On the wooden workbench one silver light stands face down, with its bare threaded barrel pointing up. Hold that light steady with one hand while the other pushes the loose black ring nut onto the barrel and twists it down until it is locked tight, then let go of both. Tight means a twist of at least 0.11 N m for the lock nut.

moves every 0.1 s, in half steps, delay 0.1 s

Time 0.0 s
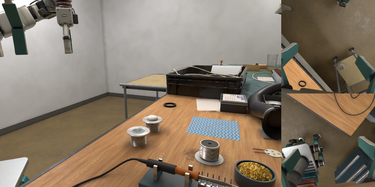C513 R435502345500600500530500405144e386438277 L421503463500600500470500595144e372443532

hold
R500504500 L500504500
R502516500e495496506 L500516500e504510500
R502530500500500502500e495502510 L502532500500500502500e508522503
R502546500e495514512 L502548500e513538507
R504558500500500502500e501530508 L504560502e519550510
R502564500500500502500e503538506 L502566502500500502500e521556514
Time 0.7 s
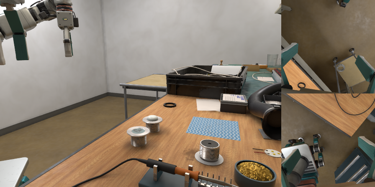C513 R435507345499600500530500405144e386440278 L421509463499600500470500595144e374448533

R502564500500500502500e508544505 L502566500e523558514
R500558500e508548503 L502560500498500502500e525556514
R502556502e510554501 L502556500e525556514
R502556500498500502500e510558499 L502556500500500502500e527558515
R500556500e512562497 L500556500500500502500e531562515
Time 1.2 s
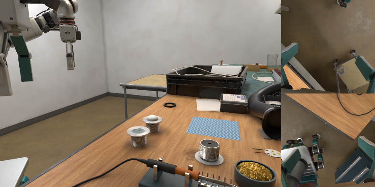C513 R436520345498600500530500405144e387450278 L422522464498600499470500595144e379460536

R500554500e510564497 L500556500e533562515
R502556500e511568495 L500558500e532564517
R500556500e511568495 L498556500e535564515
R500554500e509568495 L500552500e535562515
R500554500e509570495 L500552500e535562515
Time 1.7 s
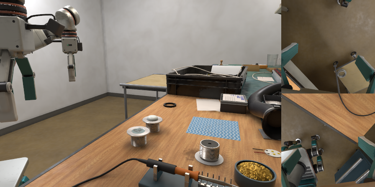C513 R436532345498600499530500405144e389464277 L421534463498600499470500595144e386473540

R498552500e507572495 L498552500e535562513
R498554500e505574494 L498552500e535562513
R498552500500500500500e503574494 L498550500e535562513
R496548500e498572496 L498546500500500498500e533558511
R498540500500500498500e499576494 L498538500e531554509
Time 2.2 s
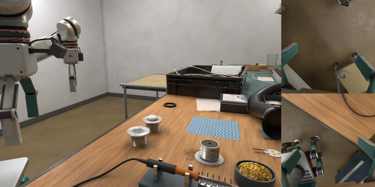C513 R436543345498600499530500405144e390480276 L421545463498600499470500595144e393486543

R496528500500500498500e501570494 L498524500502500496500e525540506
R498514500500500496500e499548494 L498510498e514520501
R498502500e496522496 L498500498
R496498500500500498500e496504498 L496496500500500498500
R498502500 L498502500
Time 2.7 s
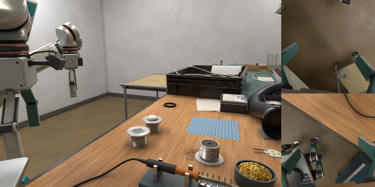C513 R435547345501600500530500405144e389489275 L421548463500600500470500595144e396490543

hold
hold
hold
R518498502500502498460 L518502502500486504460
R538494504500506496460 L538502502497470508460
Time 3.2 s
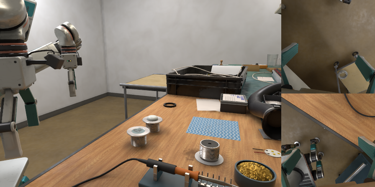C513 R436547345501600500530500404144e390489275 L421548463500600500468500595144e396491544

R564486506503510494460 L564500504495450512460
R580480508503514490460 L580498504493434513460
R593476511503516488478 L594496503491424513460
R601476512503518486500 L600496504489418513500
R607478512503518486500 L604496504487416513500
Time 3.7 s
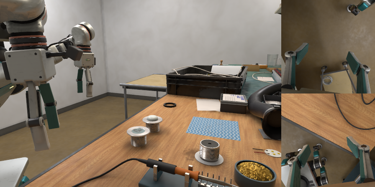C513 R451543347507600501520500402083e395482280 L437547464492599493430500572086e400494541

R609478513503518486500 L606496504485414511500
R609480511502518484500 L608496504483414508500
R611484511502518484500 L608496504481414506500
R611488511502520484500 L608496504482414502500
R611492511502520484500 L608496502482414500500
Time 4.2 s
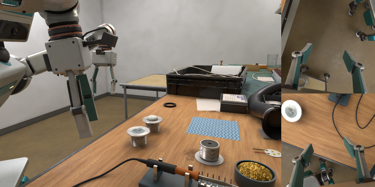C513 R474539350516599501507500400084e405475289 L459546465495597476402499518085e404501538

R611494511502518484500 L608496502480414498500
R611496511500518484500 L610494505480412496500
R611498513500518484500e556490546 L610496507480412494500
R611500511500518484500e558494548 L612494505481414490500
R613502511500518484500e558498548 L610496505483414488500
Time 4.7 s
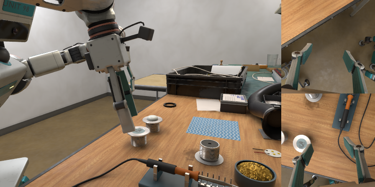C513 R497538353525597498494500400084e416471299 L482546466515593466410499457085e407507537

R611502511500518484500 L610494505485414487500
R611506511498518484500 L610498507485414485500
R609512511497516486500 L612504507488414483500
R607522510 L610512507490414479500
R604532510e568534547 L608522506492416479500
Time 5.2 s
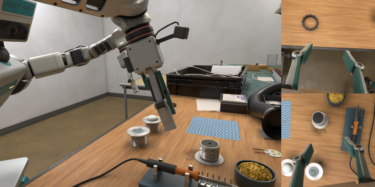C513 R520540355533594493482499402084e429471312 L505546468542587476451499413085e411511531

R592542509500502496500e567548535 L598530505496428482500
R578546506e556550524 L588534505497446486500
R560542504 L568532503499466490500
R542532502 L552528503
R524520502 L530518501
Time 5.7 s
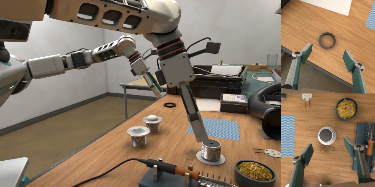C513 R535548357534594493482499402084e440479319 L522552469556583492486499401085e416515520

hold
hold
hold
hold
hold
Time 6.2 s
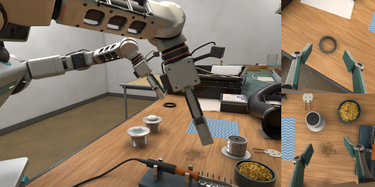C513 R536549357535593493482500402084e441480319 L523553469556582492487500401085e416515518

R518500504500500498486 L506506499500496500500
R537498510499500494500e520516518 L512510497500490500500
R561496516499500488500e530526525 L519518494500484500500
R576500519497500486500e539532538 L525524494500480500500
R583514518497500486500 L525526494500478498500
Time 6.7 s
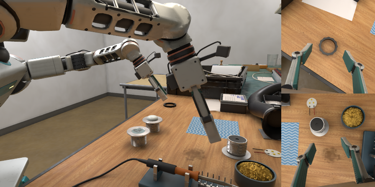C513 R544549359539592493482500402070e445483323 L526556468557582496494500400085e418516514

R577530515497500488500 L524526496502478498500
R558544508 L522528496
R540546502 L522528496
R524540496 L520524500
R516532498 L516520500
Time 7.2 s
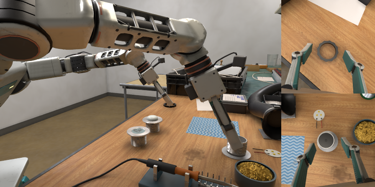C513 R556556361544589491481500402070e452490330 L531561468557582502504501400085e419518505

L510514501
R504514498 L506510499
R502504500
hold
hold
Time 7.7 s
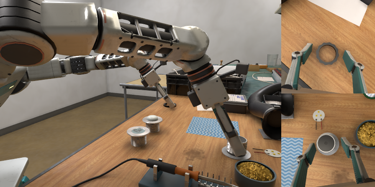C513 R557559360544589491482500402070e452492330 L532563468557582502503501400085e420519503

R500502500500500500460 L500502502500500500465
hold
hold
hold
hold
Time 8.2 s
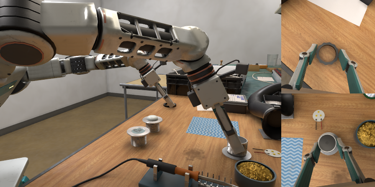C513 R557559360544589491482500402044e452492330 L532563468557582502503501400060e420519504

hold
R500498500 L500498500
R498484500 L498486500
R498466502e497494494 L496472500
R494444501e497492494 L492452499
R494432501 L490442499
R494434501 L492442497
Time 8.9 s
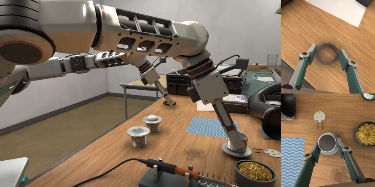C513 R557554361544589492482500402044e451490330 L531558468558582503504501400060e419516504

R494442501 L492450497
R496464502 L494468497
R498482500500500500500
hold
hold
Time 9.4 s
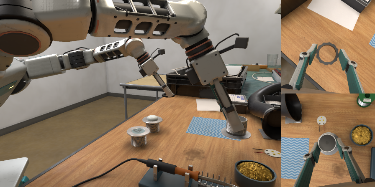C513 R556545361544589492482500402044e450487331 L530551468557582502503501400060e419512504

hold
hold
R476498502 L489500485500506500500
R449494505 L475500467500514500500
R413488508500504500500 L457500446500524500500
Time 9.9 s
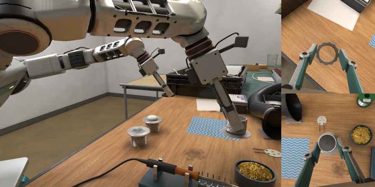C513 R554545361544589492481500402044e448486328 L530550467557582502502501400060e419512505

R389484509500508500500e444460430 L445498428498534500500e498512540
R372490510500512502500 L438502418498538502500
R366496511500514502500 L434504411498542502500
R362498513500518502500 L430502409500544502500
R358496512500520502500e444470454 L428498409500544500500
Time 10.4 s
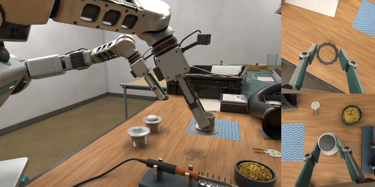C513 R531542363545589489475500403044e436478314 L518551451556582488478500402060e418514512

R358498510500520502500 L429500407500544500500
R358502510502520504500 L429502407500544500500
R360502511500520504500 L429502407500544502500
R360498513500520504500e456476476 L429498407500544502500
R360498511500520502500e460480480 L429500407498544502500
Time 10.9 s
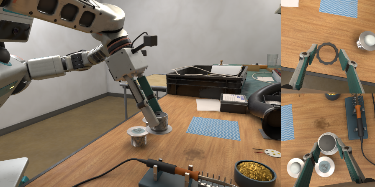C513 R502542365543589483462501407044e426472307 L504550432550582471449501414060e418516513

R360500511500520502500e464482482 L429502407498542502500
R360502511500518502500 L428508409498542500500
R362504511500516502500 L430512411500542500500
R381528509500512504500 L436530415500534500500
R405558507 L443546426500524500500
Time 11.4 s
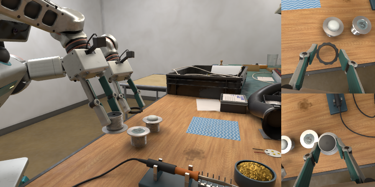C513 R473542367541589478451501413044e418469303 L489552413539582458426501433060e419518508

R441580504500504504500 L457556444
R470582503e534524505 L470552459
R490564501e532524503 L480540474
R496546502 L486530483500502500500
R498526502
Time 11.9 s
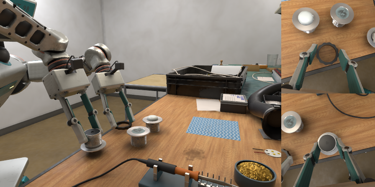C513 R464557368539589477449500414044e423472304 L482561403535582455421501439060e420524505

R500512502500500500540 L496510496500500500524
R500504500
hold
hold
L500500500
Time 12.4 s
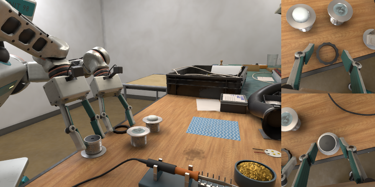C513 R463559368539589477449500414084e424473305 L481563402535582455421501439084e420525505

hold
R500496500 L498496502
R498480502 L489482513498502500500
R498458502500498500500 L475468528494502497500
R496436504503490506500 L462460541483504490500
R497426506505482515500 L449462547471506483500
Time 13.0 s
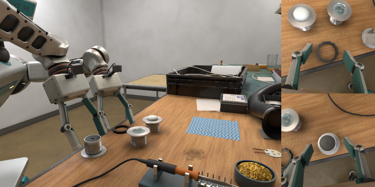C513 R463555368539589477450500414084e421471303 L479560404536581453420500440084e419525511

R506428519506474523500 L443474549464508478500e464586623
R517436536505468527500 L437480548460508476500
R529456553505466527500 L433486548458508476500
R536476566505466527500 L430488541458508476500
R543494573507466527500e553500551 L428492519460510476500
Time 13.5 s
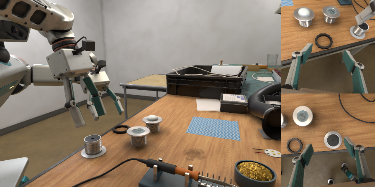C513 R466542374527595487468497405084e420469305 L466555414544559433417499444084e409544535

R545502575507466527500e559506556 L431496489460510476500
R547504573507466527500 L442500456460510474500
R545504573507466527500 L454504435458510474500
R545510575508464525500e562518564 L467504424458508476500
R541522570508466525500e569536559 L476504417458508476500
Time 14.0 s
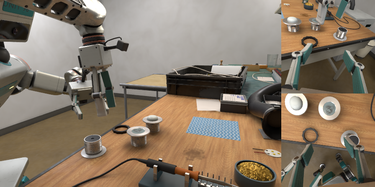C513 R475542389509600496493497400084e433470318 L454555409547530417413499450084e398570536

R535546558506476517500e566546547 L491504411464508478500
R528568545 L505508410470506481500
R519570530 L516506417
R510558517 L519506429
R505538509502500500500 L516504455496500498500
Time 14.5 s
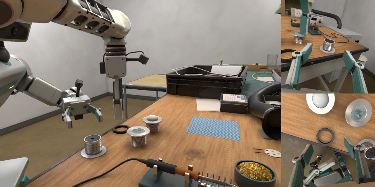C513 R481552400500600500506500400084e443478326 L454556391546505411411500454084e395585520

L510504477
hold
hold
R500500500
hold
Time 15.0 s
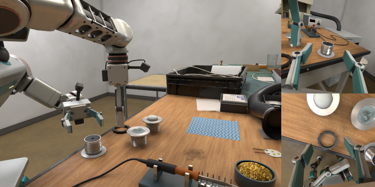C513 R481556401500600500506500400084e444479326 L456556387546504411411500454084e395586517

R500508500 L505506492500500500478
R498526502 L510518481
R498540502 L518530464
R498544502 L525540448
R498534502 L528536438e513504445
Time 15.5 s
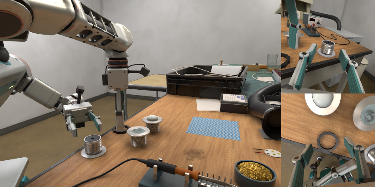C513 R481561401499600500506500400084e445481326 L458560382546504411411500454062e396587512

L528526438
L527514444
R500502500 L525510450
L520508458
L515510467
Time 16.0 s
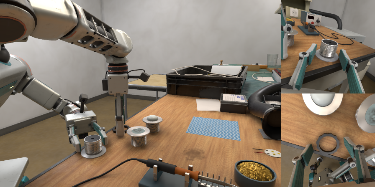C513 R481564401500600500506500400084e446482326 L464564370546503411411500454062e399586502

L512508481
hold
L502504496
hold
R500500500500500500466 L502504498500500500468
hold
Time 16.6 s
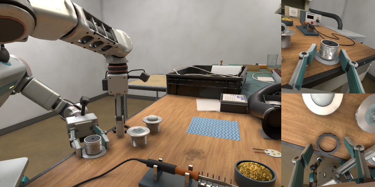C513 R481564401500600500506500400084e446482326 L465565368546503411411500454062e400586499

hold
hold
hold
hold
R502498500
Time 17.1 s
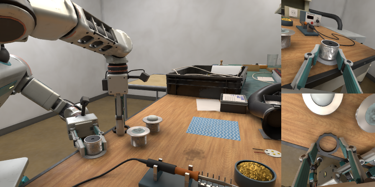C513 R481564401500600500506500400059e446482326 L465565368546503411411500454044e400586499

R502484500
R500466500
R500446500
R500434500e486478501
R502434500e490486499
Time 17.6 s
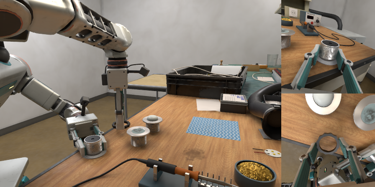C513 R481556401500600500506500400059e444479326 L465565368546503411411500454044e400586499

R500442500e496496498
R500462500e500502498
hold
R500494500
hold
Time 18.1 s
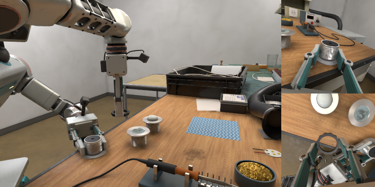C513 R481549401500600500506500400059e443479326 L465565368546503411411500454044e400586499

hold
R492498477500498500500
R481496452500494500500
R468494420500490500500
R458494399500486500500
R451496385500484500500e442522392
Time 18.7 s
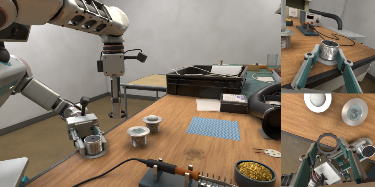C513 R478548393500600501509501400059e438479315 L465565368546503411411500454044e400586499

R449500379498482502500e438532390
R453506387498482502500
R457512401498484502500
R469520429
R479524452498492502500
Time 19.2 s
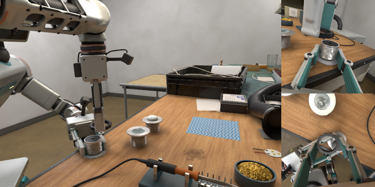C513 R468549370500600501521501402059e426487294 L465565368546503411411500454044e400586499

R488520475 L500504502
hold
hold
hold
L500504500
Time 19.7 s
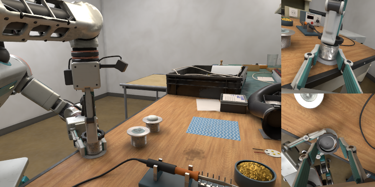C513 R466551365499600500524500403059e425489292 L465565368546503411411500454044e400586499

R502502500
R500504502
R498508504
R496510504
R496510504
R498510500
R500512500
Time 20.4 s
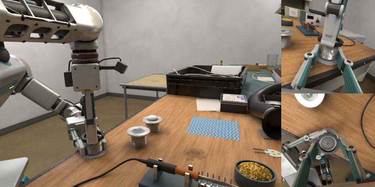C513 R466553366499600500524500403058e425489292 L465565368546503411411500454044e400586499

R500510500500528500500
R500510500500574500500e504512496
R500510500500620500500e504512496
R500510500500646500500e506516497
R500510502500654500500
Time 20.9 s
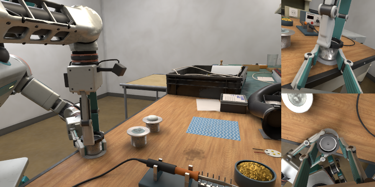C513 R466553366500600500492500400058e426490292 L465565368546503411411500454044e399586499

R500510502500658500500
R502508502500658500500e504508498
R502508502500658500500e506512499
R502508502500658500500e506514497
R502508500502658500500e504514496
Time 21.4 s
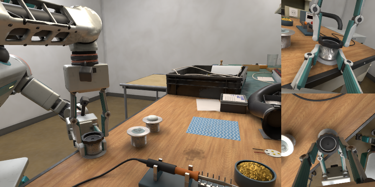C513 R466553366500600500404500473058e427492292 L465565368546503411411500454044e400586499

R502508500502660500500e504514496
R502508500502660500500e504514496
R504508500502658500500e506514499
R504508500500658500500e506512499
R504508500500658500500e504512496
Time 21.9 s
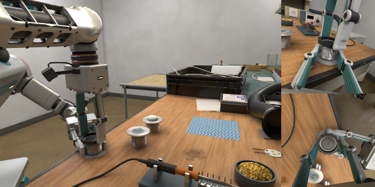C513 R466554366500600500434500575058e427494291 L465565368546503411411500454044e400586499

R502508498502660500500e504514498
R502508498502660500500e502514496
R502508498500658500500e504514496
R502508498500658500500
R502506498500658500500
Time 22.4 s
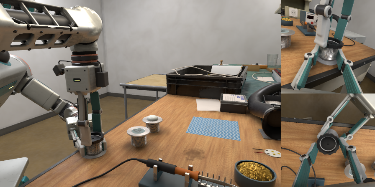C513 R466554366500600500539500592058e428496291 L465565368546503411411500454044e400586499

R502506498500660500500
R502506498500660500500e506518497
R500506498500660500500
R500506498500658500500
R500506498500658500500
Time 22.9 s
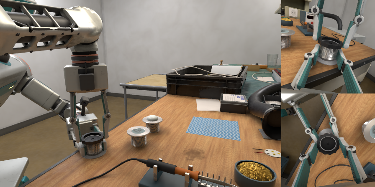C513 R466554366500600500600500505058e429498291 L465565368546503411411500454044e400586499

R500506498500658500500e504516496
R500506498500632500500
R500506498500586500500
hold
hold
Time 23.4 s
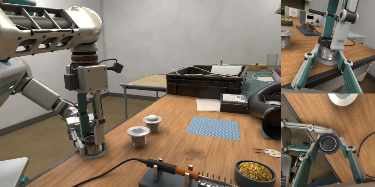C513 R466554366500600500566500425058e430499290 L465565368546503411411500454044e400586499

hold
hold
R500506498500500500512
hold
hold
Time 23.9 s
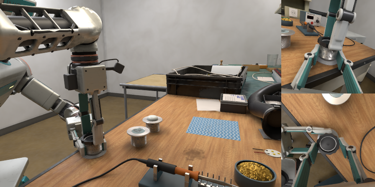C513 R466554366500600500564500423065e430500290 L465565368546503411411500454044e400586499

hold
R500500500500492500500
R502500502500450500500
R502500502500402500500
R502500502500366500500e498490502
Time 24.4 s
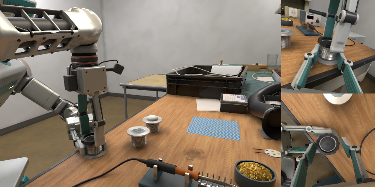C513 R466554366500600500574500433070e429499290 L465565368546503411411500454044e399586499

R500500500500350500500
R500502500500346500500
R500502500500344500500e496492500
R500500500500342500500
R502500500500342500500
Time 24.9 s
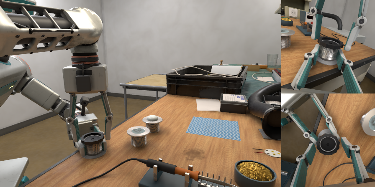C513 R466554366500600500595500531070e429497291 L465565368546503411411500454044e399586499

R502500500500342498500e496490502
R500500500500342498500
R500502500500342500500e498496500
R500502500500342500500
R500500500500344500500
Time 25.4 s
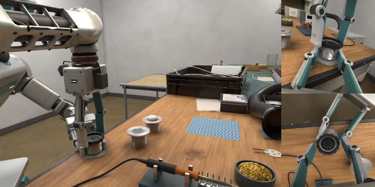C513 R466554366500600500512500599070e428495291 L465565368546503411411500454044e400586499

R500500500500344500500e496492500
R500500498500344500500
R500500500500342500500
R502500500500342500500e498496500
R500500500500342500500
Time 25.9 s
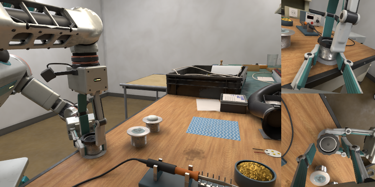C513 R466554366500600500416500555070e427493291 L465565368546503411411500454044e399586499

R500502500500342500500
R500500500500342500500
R500500500500342500500e498494502
R502500500500344500500
R502500500500344500500
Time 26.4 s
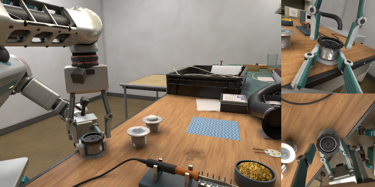C513 R466554366500600500415500448070e426491292 L465565368546503411411500454044e400586499

R500500500500342500500e496494500
R500500500500342500500
R500502498500350500500
R500500498500392500500
R500500500500440500487
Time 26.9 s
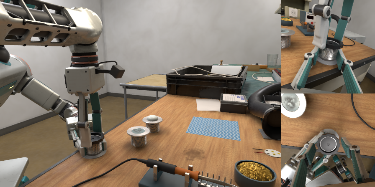C513 R466554366500600500507500400070e425489292 L465565368546503411411500454044e400586499

hold
hold
hold
R500500500500508500494
R500500500500550500500e504508498
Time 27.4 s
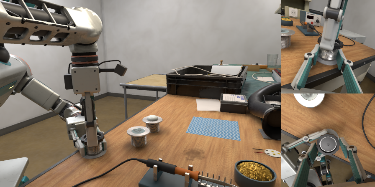C513 R466554366500600500524500403060e425489292 L465565368546503411411500454044e400586499

R500500500500598500500
R500500500500636500500
R500500500500652500500e504510498
R500500500500656502500
R500500500502656502500
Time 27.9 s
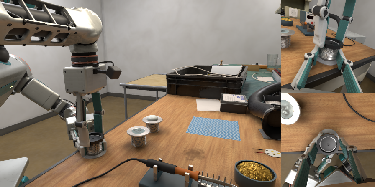C513 R466554366500600500450500413060e426491292 L465565368546503411411500454044e400586499

R500500500502658500500e502510496
R500500500500658500500
R502500500500658500500e506512499
R502500500500658500500
R502500500500658500500
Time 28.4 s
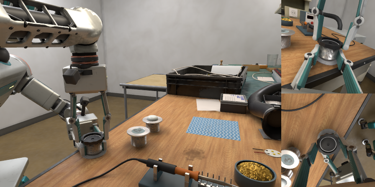C513 R466554366500600500400500507060e427493291 L465565368546503411411500454044e400586499

R502500500500656500500e502506498
R502500500500656500500
R500500500500658500500e506512499
R500500500500658500500
R500500500500658500500
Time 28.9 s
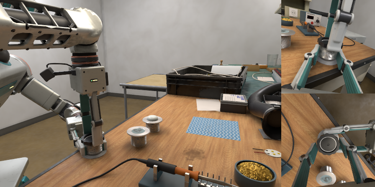C513 R466554366500600500463500593060e428494291 L465565368546503411411500454044e400586499

R500500500500658500500e504510498
R500500500500658502500
R500500500500658500500
R500500500500658500500e504510498
R500500500500656500500
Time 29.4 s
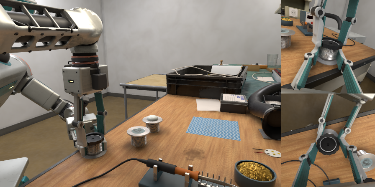C513 R466554366500600500568500574060e428496291 L465565368546503411411500454044e400586499

R500500500500656500500
R500500500500658500500e506514499
R500500500500658500500
R500500500502658500500
R500500500502650500500
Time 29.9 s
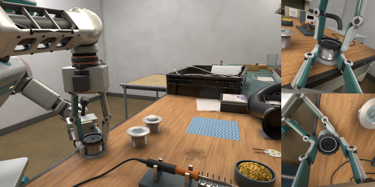C513 R466555366500600500596500471060e429498291 L465565368546503411411500454044e400586499

R500500500500608500500
hold
hold
R500500500500506500500
hold
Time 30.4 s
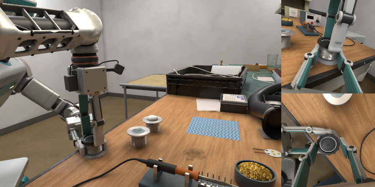C513 R466555366500600500564500423060e429499291 L465565368546503411411500454044e400586499

hold
hold
R500500500500500500510
hold
hold
hold
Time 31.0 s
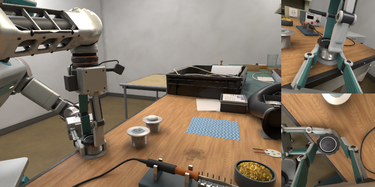C513 R466555366500600500564500423071e429499291 L465565368546503411411500454044e400586499

R502500500500474500500e502506498
R502500500500426500500
R500500500500382500500
R500500500500356500500e496492500
R500500500500346500500
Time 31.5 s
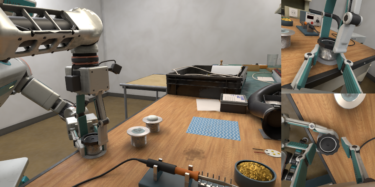C513 R466554366500600500590500456071e429498291 L465565368546503411411500454044e399586499

R500500498500342500500
R500500500500342500500e496490502
R500498500500342500500
R500500500500342500500e498494502
R502500500500342498500
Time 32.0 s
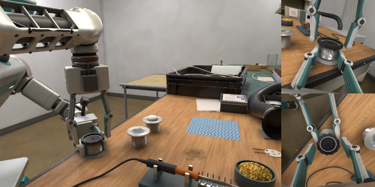C513 R466555366500600500579500561071e428496291 L465565368546503411411500454044e400586499

R500500500500344500500
R500500500500344500500e496492500
R500500500500344500500
R500500498500342500500
R500500498500342500500e496494500
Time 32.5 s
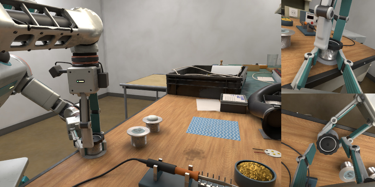C513 R466554366500600500479500598071e427494291 L465565368546503411411500454044e400586499

R500500500500342500500
R500502500500342500500
R502502500500342500500e496492500
R500500500502342500500
R500500500500344500500
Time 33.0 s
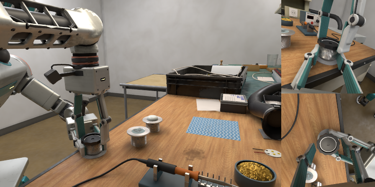C513 R466554366500600500403500523071e427492292 L465565368546503411411500454044e400586499

R500500500500344500500e498496500
R500500500500342500500
R500500500500342500500
R502500500500342500500e498494502
R500500500500342500500
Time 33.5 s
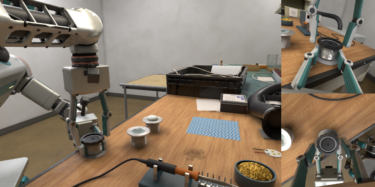C513 R466554366500600500437500423071e426490292 L465565368546503411411500454044e399586499

R500500500500344500500
R500500500500370500500
R500500500500418500500
R502500500500462500486
Re502506498
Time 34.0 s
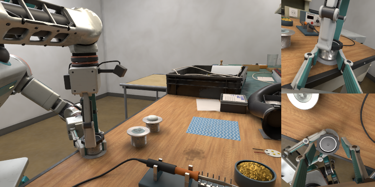C513 R466554366500600500521500402071e425489292 L465565368546503411411500454044e400586499

hold
hold
hold
hold
R500502500500526500494
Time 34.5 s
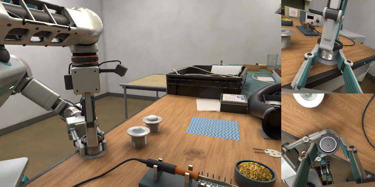C513 R466554366500600500523500403061e426490292 L465565368546503411411500454044e400586499

R500502500500574500500
R500502500500618500500e502506498
R500502500500644500500
R500502500500654500500
R500502500500656500500e504510496
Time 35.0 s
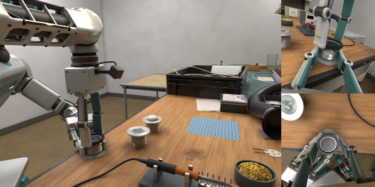C513 R466554366500600500460500408061e426490292 L465565368546503411411500454044e400586499

R500502500502658500500
R500502500502658500500
R500502500502658500500e504514496
R500502500500656500500
R500502500500656500500
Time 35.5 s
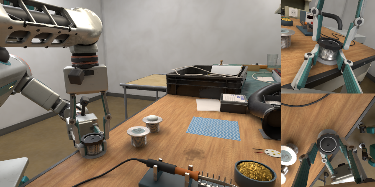C513 R466554366500600500400500496061e427492291 L465565368546503411411500454044e399586499

R502502500500658500500e504510498
R502502500500658500500
R502502500500658500500
R502502500500658500500e506512499
R502500500500658500500
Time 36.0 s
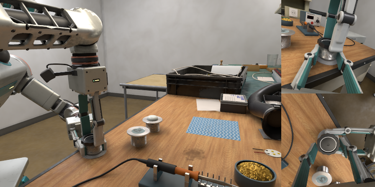C513 R466555366500600500453500588061e427494291 L465565368546503411411500454044e400586499

R502500500500658500500
R502500500500658500500e504512496
R502500500500658500500
R502500500500658500500
R502500500500656500500e506514499
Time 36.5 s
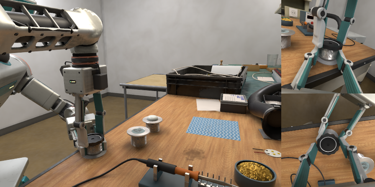C513 R466555366500600500559500581061e428496291 L465565368546503411411500454044e400586499

R500500500500656500500
R500500498500658500500
R500500498500658500500
R500500498500658500500e504512498
R500500500500658500500
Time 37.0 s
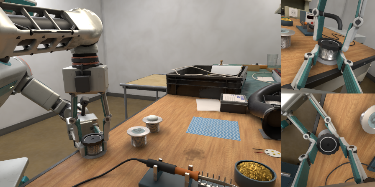C513 R466555366500600500598500482061e429498291 L465565368546503411411500454044e400586499

R500500500500630500500
R500500500500582500500 L500504502
R500500500500538500500
hold
hold
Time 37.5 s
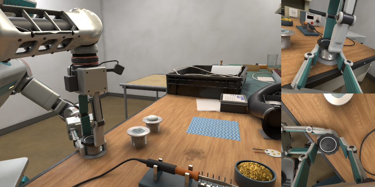C513 R466555366500600500564500423061e430499291 L465565368546503411411500454044e400586499

hold
R500500500500500500510
R500500500500500500509
hold
hold
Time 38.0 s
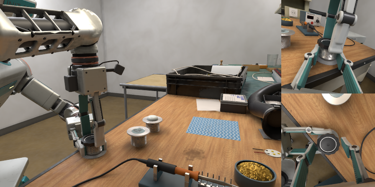C513 R466555366500600500564500423070e430499291 L465565368546503411411500454044e400586499

R500500500500492500500
R500500500500450500500
R500500500500402500500e498496500
R500500500500366500500
R500502500500350500500
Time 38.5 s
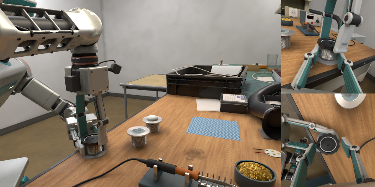C513 R466555366500600500590500456070e429498291 L465565368546503411411500454044e399586499

R502502500500344500500e498492502
R500500500500342500500
R500500500500342500500
R500500500500344500500e498492502
R500500500500344498500
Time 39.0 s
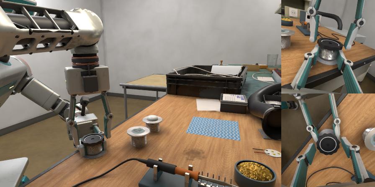C513 R466555366500600500579500561070e428496291 L465565368546503411411500454044e400586499

R502500500500344498500
R500500500500342500500e496492500
R500500500500342500500
R500500500500342500500
R500500500500342500500e496490502
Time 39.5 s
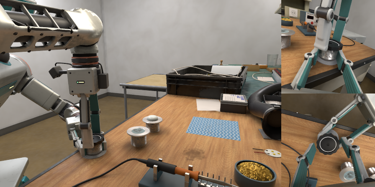C513 R466555366500600500479500598070e428494291 L465565368546503411411500454044e400586499

R500500500500342500500
R502500500500342500500
R502500500500342500500e496492500
R500500500500344500500
R500500500500344500500e498496500
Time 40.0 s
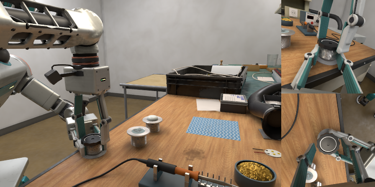C513 R466555366500600500403500524070e427492292 L465565368546503411411500454044e399586499

R500500500500344500500
R500500500500342500500
R500500500500342500500e496494500
R500500500500342500500
R500500500500342500500
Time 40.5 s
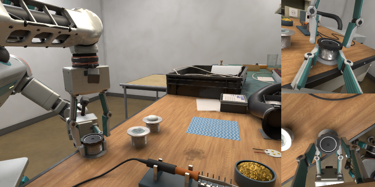C513 R466555366500600500436500423070e426491292 L465565368546503411411500454044e400586499

R500500500500342500500e496494500
R500500500500350500500
R502502498500392500500
R502502500500442500487
R500500500500478500500
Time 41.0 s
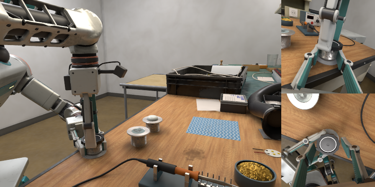C513 R466555366500600500521500402070e425489292 L465565368546503411411500454044e400586499

R500500500
hold
R500500500500508500500
R500500500500550500500e504508498
R500500500500598502496
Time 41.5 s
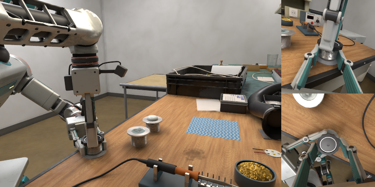C513 R466555366500600500517500401060e425490292 L465565368546503411411500454044e399586499

R500500500500636502500
R500500500500650500500e502506498
R500500500500656500500
R500500500500656500500e504512496
R500500500500658500500
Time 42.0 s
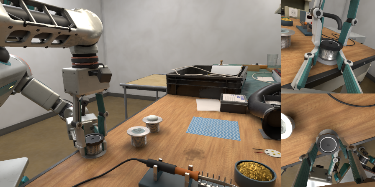C513 R466555366500600500425500434059e426491292 L465565368546503411411500454044e400586499

R500500500500658500500
R500500500500658500500e504510498
R500500500500658500500
R502500500500658500500
R502500500500658500500e506512499
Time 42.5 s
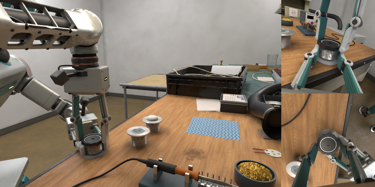C513 R466555366500600500408500540059e427493291 L465565368546503411411500454044e400586499

R502500500500658500500
R502500500500656500500
R502500500500656500500
R502500500500658500500e503512494
R502500500500658500500
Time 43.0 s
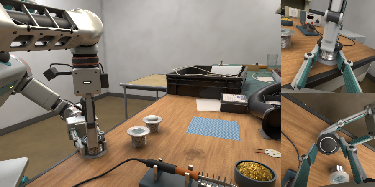C513 R466555366499600500495500600059e428494291 L465565368546503411411500454044e400586499

R502500498500658500500
R500500498500658500500e502512496
R500500498500658500500
R500500500500658500500
R500500500500658500500e506512501
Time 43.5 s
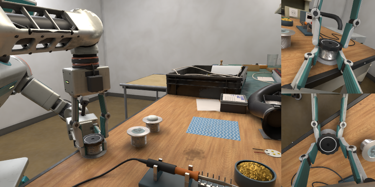C513 R466555366500600500588500547059e428497291 L465565368546503411411500454044e400586499

R500500500500656500500
R500500500500656500500
R500500500500658500500e506514499
R500500500500650500500
R500500500500608500500
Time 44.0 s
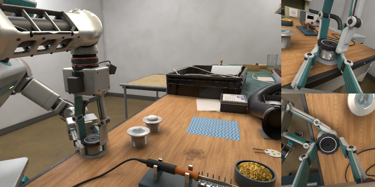C513 R466555366500600500581500442059e429499290 L465565368546503411411500454044e400586499

R500500500500560500500
hold
hold
hold
hold
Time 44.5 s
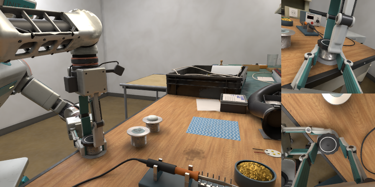C513 R466555366500600500563500423059e430500290 L465565368546503411411500454044e400586499

R500498500500500500511
hold
hold
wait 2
R502502500
R502502500500472500500
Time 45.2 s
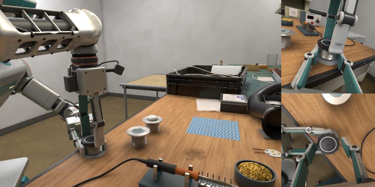C513 R466555366500600500563500423070e430499290 L465565368546503411411500454044e400586499

R500502500500426500500
R500500500500382500500e498496500
R500500500500356500500
R500500500500346500500
R500500498500344500500
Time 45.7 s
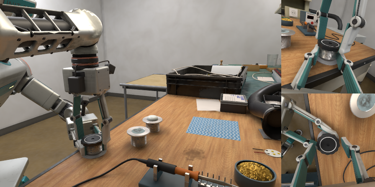C513 R466555366500600500599500487070e429498291 L465565368546503411411500454044e399586499

R500498500500342500500e498492502
R500500500500342500500
R500502500500342500500
R500500500500342498500
R500498500500342498500e496490502
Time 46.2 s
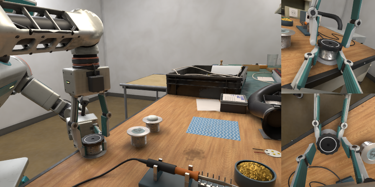C513 R466555366500600500554500584070e428496291 L465565368546503411411500454044e400586499

R500500500500342498500
R502500500500344500500
R500500500500344500500e498494502
R500500500500344500500
R500500500500342500500
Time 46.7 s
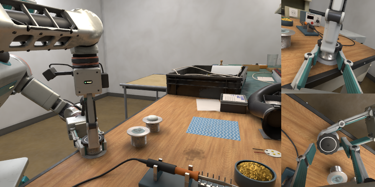C513 R466555366500600500448500586070e427494291 L465565368546503411411500454044e400586499

R500500500500342500500e496492500
R500500500500342500500
R502500500500342500500
R502500498500342500500e496494500
R500500500500342500500
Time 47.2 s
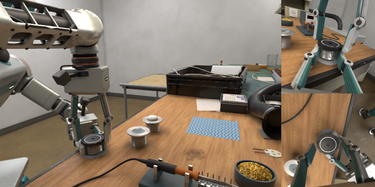C513 R466555366500600500400500490070e427492292 L465565368546503411411500454044e399586499

R500502500500342500500
R500500500500344500500e496496498
R500500500500344500500
R500500500500344500500
R500502500500342500500e498494502
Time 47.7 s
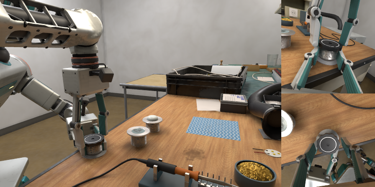C513 R466555366500600500465500406070e426490292 L465565368546503411411500454044e400586499

R500500500500368500500
R500500498500416500500
R500500498500462500487
R500500500
hold
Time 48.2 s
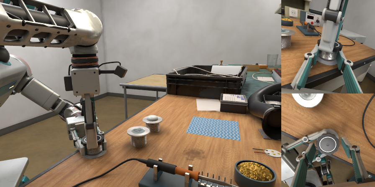C513 R466555366500600500524500403060e425490292 L465565368546503411411500454044e399586499

hold
R502500500500528500495
R502500500500574500500
R502502500500618500500e504508498
R502502500500644500500
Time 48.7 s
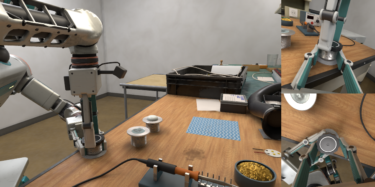C513 R466555366500600500491500400060e426490292 L465565368546503411411500454044e399586499

R502502500500654500500
R502502498500656500500e504510498
R502502498500658500500
R502500498500658500500
R500500498500658500500e504510498
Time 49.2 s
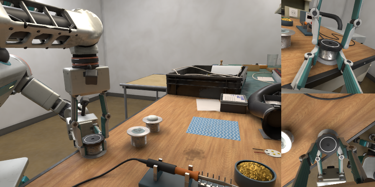C513 R466555366500600500407500463059e426491292 L465565368546503411411500454044e399586499

R500500500500658500500
R500500500500658500500
R500500500500658500500e504510498
R500500500500656500500
R500500500500656502500
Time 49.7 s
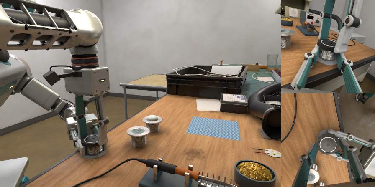C513 R466555366500600500426500568059e427493291 L465565368546503411411500454044e399586499

R500500500500658502500e506512499
R500500500500658500500
R500502500500658500507
R500502500500658500500e504510498
R500502500500658502500
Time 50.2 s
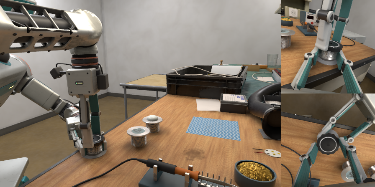C513 R466555366500600500529500596058e428495291 L465565368546503411411500454044e399586499

R500502500500658502500
R500500500500658500500e506514499
R500500500500658500500
R500500500500656500500
R500500500500656500500
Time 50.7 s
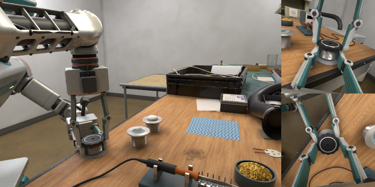C513 R466555366500600500596500526058e429497291 L465565368546503411411500454044e399586499

R500500500500656500500e504510498
R500500500500658500500
R500500500500632500500
R500500500500584500500
hold
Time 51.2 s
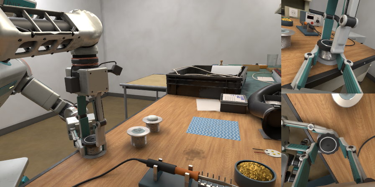C513 R466555366500600500568500426058e430499291 L465565368546503411411500454044e399586499

hold
hold
hold
R500500500500500500511
hold
hold
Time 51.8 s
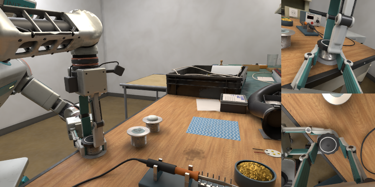C513 R466555366500600500564500423059e430499291 L465565368546503411411500454044e399586499

hold
R502500498500492500500
R502500498500450500500e500504498
R500500500500402500500
R500502500500366500500
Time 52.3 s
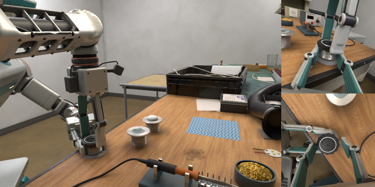C513 R466555366500600500579500439070e429499291 L465565368546503411411500454044e399586499

R500500500500350500500e494492497
R500500500500346500500
R500500500500344500500
R500500500500344500500e498490504
R500500500500344500500
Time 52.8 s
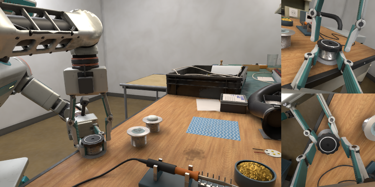C513 R466555366500600500591500542070e428497291 L465565368546503411411500454044e399586499

R502500500500344500500
R502500500500342500500e498492502
R500500500500342500500
R500500500500342500500
R500500500500344500500e496492500
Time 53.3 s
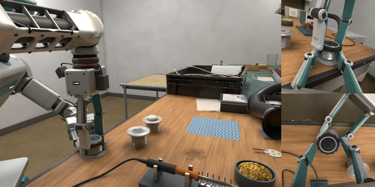C513 R466555366500600500502500600070e428495291 L465565368546503411411500454044e399586499

R500500500500344500500
R500502500500344500500
R500500500502342500500e496496500
R500500500502342500500
R500500500500344500500
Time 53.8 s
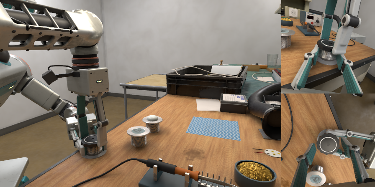C513 R466555366499600500411499546070e427493291 L465565368546503411411500454044e400586499

R502500500500344498500e496494500
R500500500500344498500
R500502500500342500500
R500500498500342500500e498494502
R500500500500344500500
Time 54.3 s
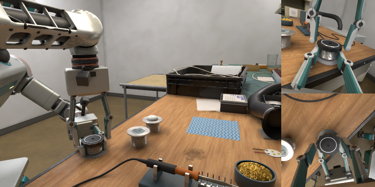C513 R466555366500600500420500440070e426491292 L465565368546503411411500454044e400586499

R502500500500344500500
R500502500500344500500e498494502
R500500500500350500500
R500500498500392500500
R500500500500440500487
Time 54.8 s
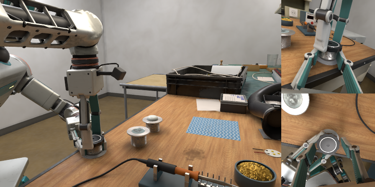C513 R466556366500600500512500401070e425490292 L465565368546503411411500454044e399586499

hold
hold
hold
R500500500500508500500
R500500500500550500500e502506498
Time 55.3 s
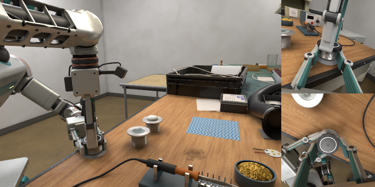C513 R466555366500600500521500402060e425489292 L465565368546503411411500454044e399586499

R500500500500598500495
R500500500500634500500e504510498
R500500500500650500500
R500500498500656502500
R500500498500656502500e504508498
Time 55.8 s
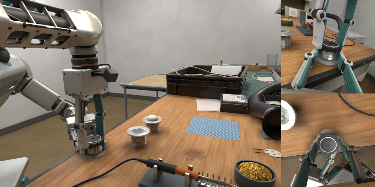C513 R466555366500600500440500420060e426491292 L465565368546503411411500454044e400586499

R500500500500658502500
R502500500500656500500e506512499
R502500500500658500500
R502500500500656500500
R502500500500658502500e506508501
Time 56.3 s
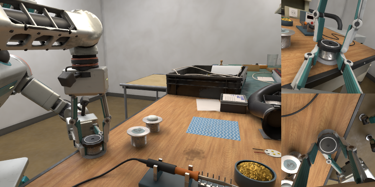C513 R466556366500600500402500519060e427493291 L465565368546503411411500454044e400586499

R502500500500656502500
R500500500500658502500
R500500500500656500500e504510498
R500500500500658500500
R500500500500656500500
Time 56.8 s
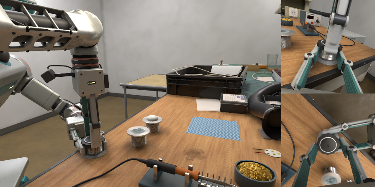C513 R466556366500600500474500597060e428494291 L465565368546503411411500454044e400586499

R500500500500658500500e504512496
R500500500500656500500
R500500500502658500500
R500500500502658500500e504516496
R500500500500658500500
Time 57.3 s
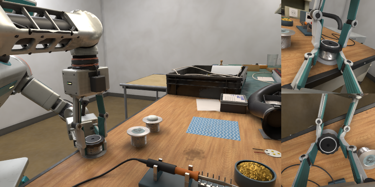C513 R466556366500600500576500565060e428496291 L465565368546503411411501454044e400586499

R500500500500656500500
R500500500500656500500
R500500498502656500500e502514496
R500500500500656500500
R500500500500650500500
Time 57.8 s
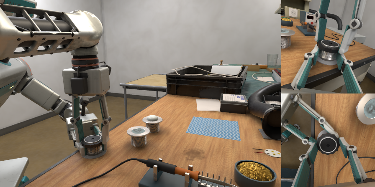C513 R466556366500600500592500461060e429499291 L465565368546503411411500454044e400586499

R500500500500608500500
R500500500500560500500
R502500498500524500500
hold
hold
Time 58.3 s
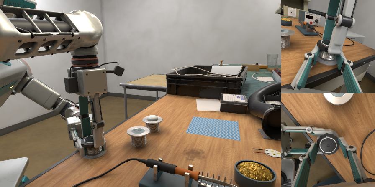C513 R466556366500600500565500424059e429499291 L465565368544503410410500455043e400585500

hold
R500500498500504500511
hold
hold
hold
R502500500500478500500e502506498
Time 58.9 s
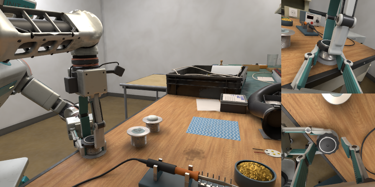C513 R466556366500600500563500423070e429499290 L465565368546503411411500454043e399586499

R500500500500436500500
R500502500500398500500
R500502502500376500500
R500502502500368500500e500496502
R502500500500366500500
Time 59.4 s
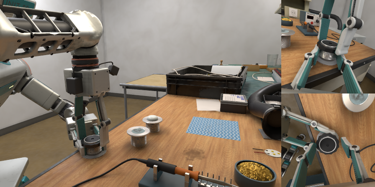C513 R466556366500600500595500468070e429498291 L465565368546503411411500454043e399586499

R502500500500366500500
R502500500500366500500
R500500500500366500500
R500500500500366500500e498496500
R500500500500366500500
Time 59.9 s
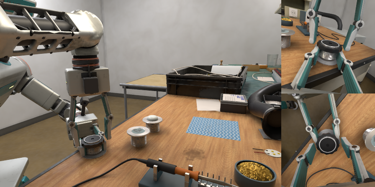C513 R466556366499600500581500559070e428496291 L465565368546503411411500454043e399586499

R500500500500366500500
R500500500500388500500
R500500500500428500500
R500500500502466500487
hold
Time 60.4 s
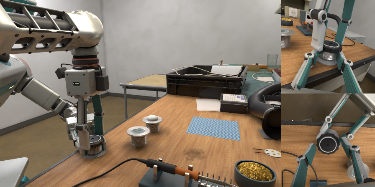C513 R466556366500600500517500599070e428495291 L465565368546503411411500454043e399586499

hold
hold
hold
R500502500500502500494
R500502500500514500500
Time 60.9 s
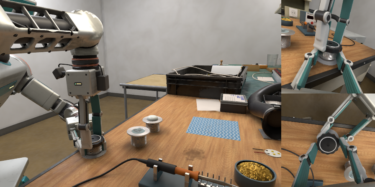C513 R466556366500600500515500599061e428495291 L465565368546503411411500454043e399586499

R500502500500536500500
R500502500500556500500e502508498
R500502498500568500500
R502500500500558500500
R502500500500538500500
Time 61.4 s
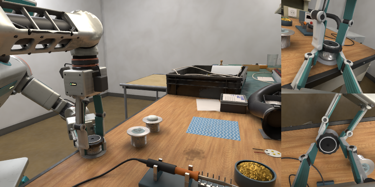C513 R466556366500600500546500589059e428496291 L465565368545503411411500455043e400586499

hold
R500500500
hold
R500500500500502500507
R500500500500502500517 L502504500502496500540
L502504500502496500540
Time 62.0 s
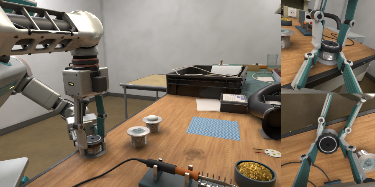C513 R466556366500600500552500586059e428496291 L465565368545503411411500455043e400585500

L502504500502498500540
L502504500502498502540
L498504498502500500525
L498504500
hold
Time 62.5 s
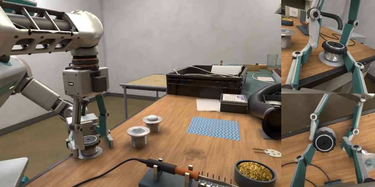C513 R466556366500600500552500585076e428496291 L465565368546503411411500454087e399586499

hold
R502500500498502498500 L498504504
R500496502493506489500 L488502523e488510519
R498492504486508481500 L475498548e476518540
R495490506481512472500 L463494575e468522565
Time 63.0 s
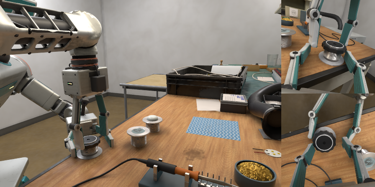C513 R466555366504600497554500584076e428494292 L464565371546503411411500454091e398588501

R493492505479512470500 L453486592e468516585
R493498505479514470500 L453480594
R496504504479514470500 L455476586
R500518500484510478500e516486524 L465476571
R505530494 L473480552
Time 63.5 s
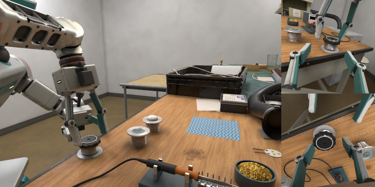C513 R465555367524595481562500579076e430487297 L455561389546503411411501454090e391590517

R507530493 L483490531
L493494513
hold
hold
R500504500
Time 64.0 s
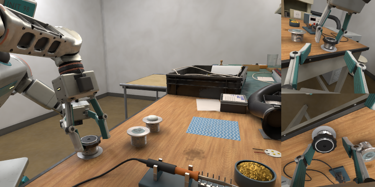C513 R466559366526595480563500578076e431489297 L452559392546503411411501454090e390590521

R500502500500500500474
L500500500
hold
hold
hold
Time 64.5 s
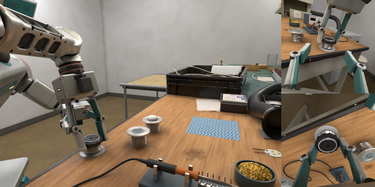C513 R466559366526595480563500578057e431489297 L452560392546503411411501454090e390590521

hold
R500494500500500500490
R500480500
R500464500
R500448500
R500444500
R500446500
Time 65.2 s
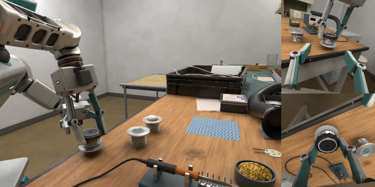C513 R466552366526595480562500578057e429486297 L452559392546503411411501454090e390590521

R498458500
R500474502
hold
hold
hold
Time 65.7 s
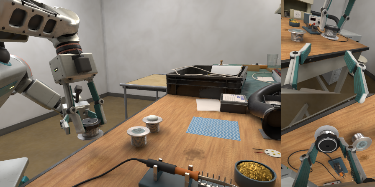C513 R466546366526595480563500578057e427483298 L453560392546503411411501454090e390590521

hold
R520490496
R545482494500498500500e506500505
R577476491500492500500e509500509
R601476490500486500500e515500513 L500500500
R620482487500482500500e518500518
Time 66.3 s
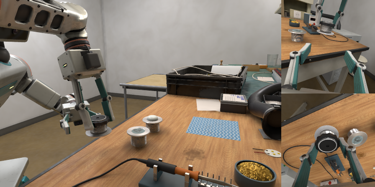C513 R476543365526595481560500580057e429483299 L452560392546503411411501454090e390590521

R628490486500480498500e524506520
R630496486500480498500
R632502485500478498500
R634500485500478498500
R634500485500478496500
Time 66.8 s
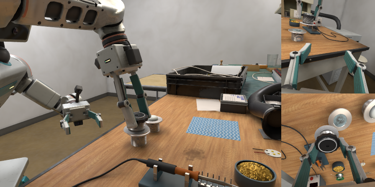C513 R502542363527595485548500588057e434484305 L453560392546503411411501454090e390590521

R634500487498478496500e542512544
R632502487498478496500e546516549
R634500487500478496500e549520555
R634500487500478498500e548522563
R634502487500480498500
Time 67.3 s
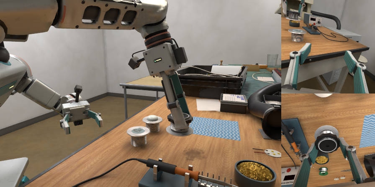C513 R527542360529595489535500594057e442486313 L452559392546504411411501454090e390590521

R630508486500482498500
R610532489500486496500
R585560492
R551580497
R526580501
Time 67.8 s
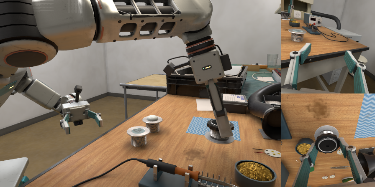C513 R551550358530595492525500597057e453495330 L453560392546504411411500454090e390590521

R508562501
R502544500
R500526500
R498514500500500500519
hold
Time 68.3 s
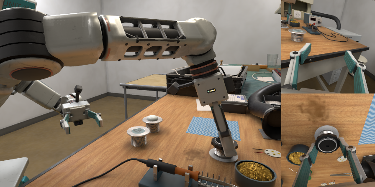C513 R552559358532595492525500597057e454498328 L452559392546503411411501454090e390590521

hold
hold
R500496500e502506498
R496478502
R490458503
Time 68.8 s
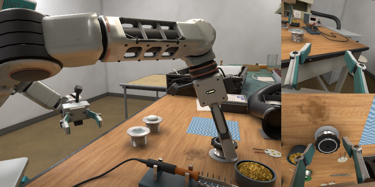C513 R552559358532595492525500597076e454498328 L452559392546503411411501454090e390590521

R481430506
R475408508
R473398507
R475400506
R480418504
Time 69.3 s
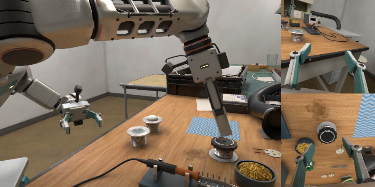C513 R547541359532594492525499597076e451490328 L452559392546503411411501454090e390590521

R485436505e491474511
R490464503
R496482502
hold
hold
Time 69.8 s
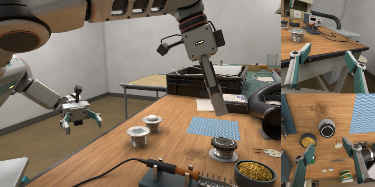C513 R545533360532595492525500597076e449486330 L452560392546503411411500454090e390590521

hold
hold
hold
hold
hold
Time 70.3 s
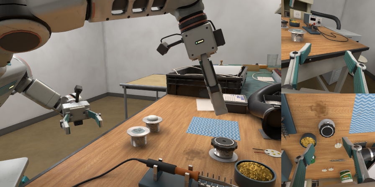C513 R545533360532595492525500597076e449486330 L452560392546503411411501454090e390590521

hold
hold
hold
hold
hold
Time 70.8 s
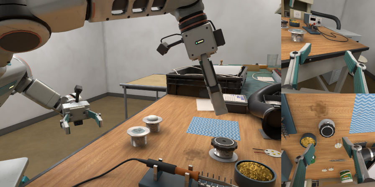C513 R545533360532595492525500597076e449486330 L452560392546503411411501454090e390590521

done
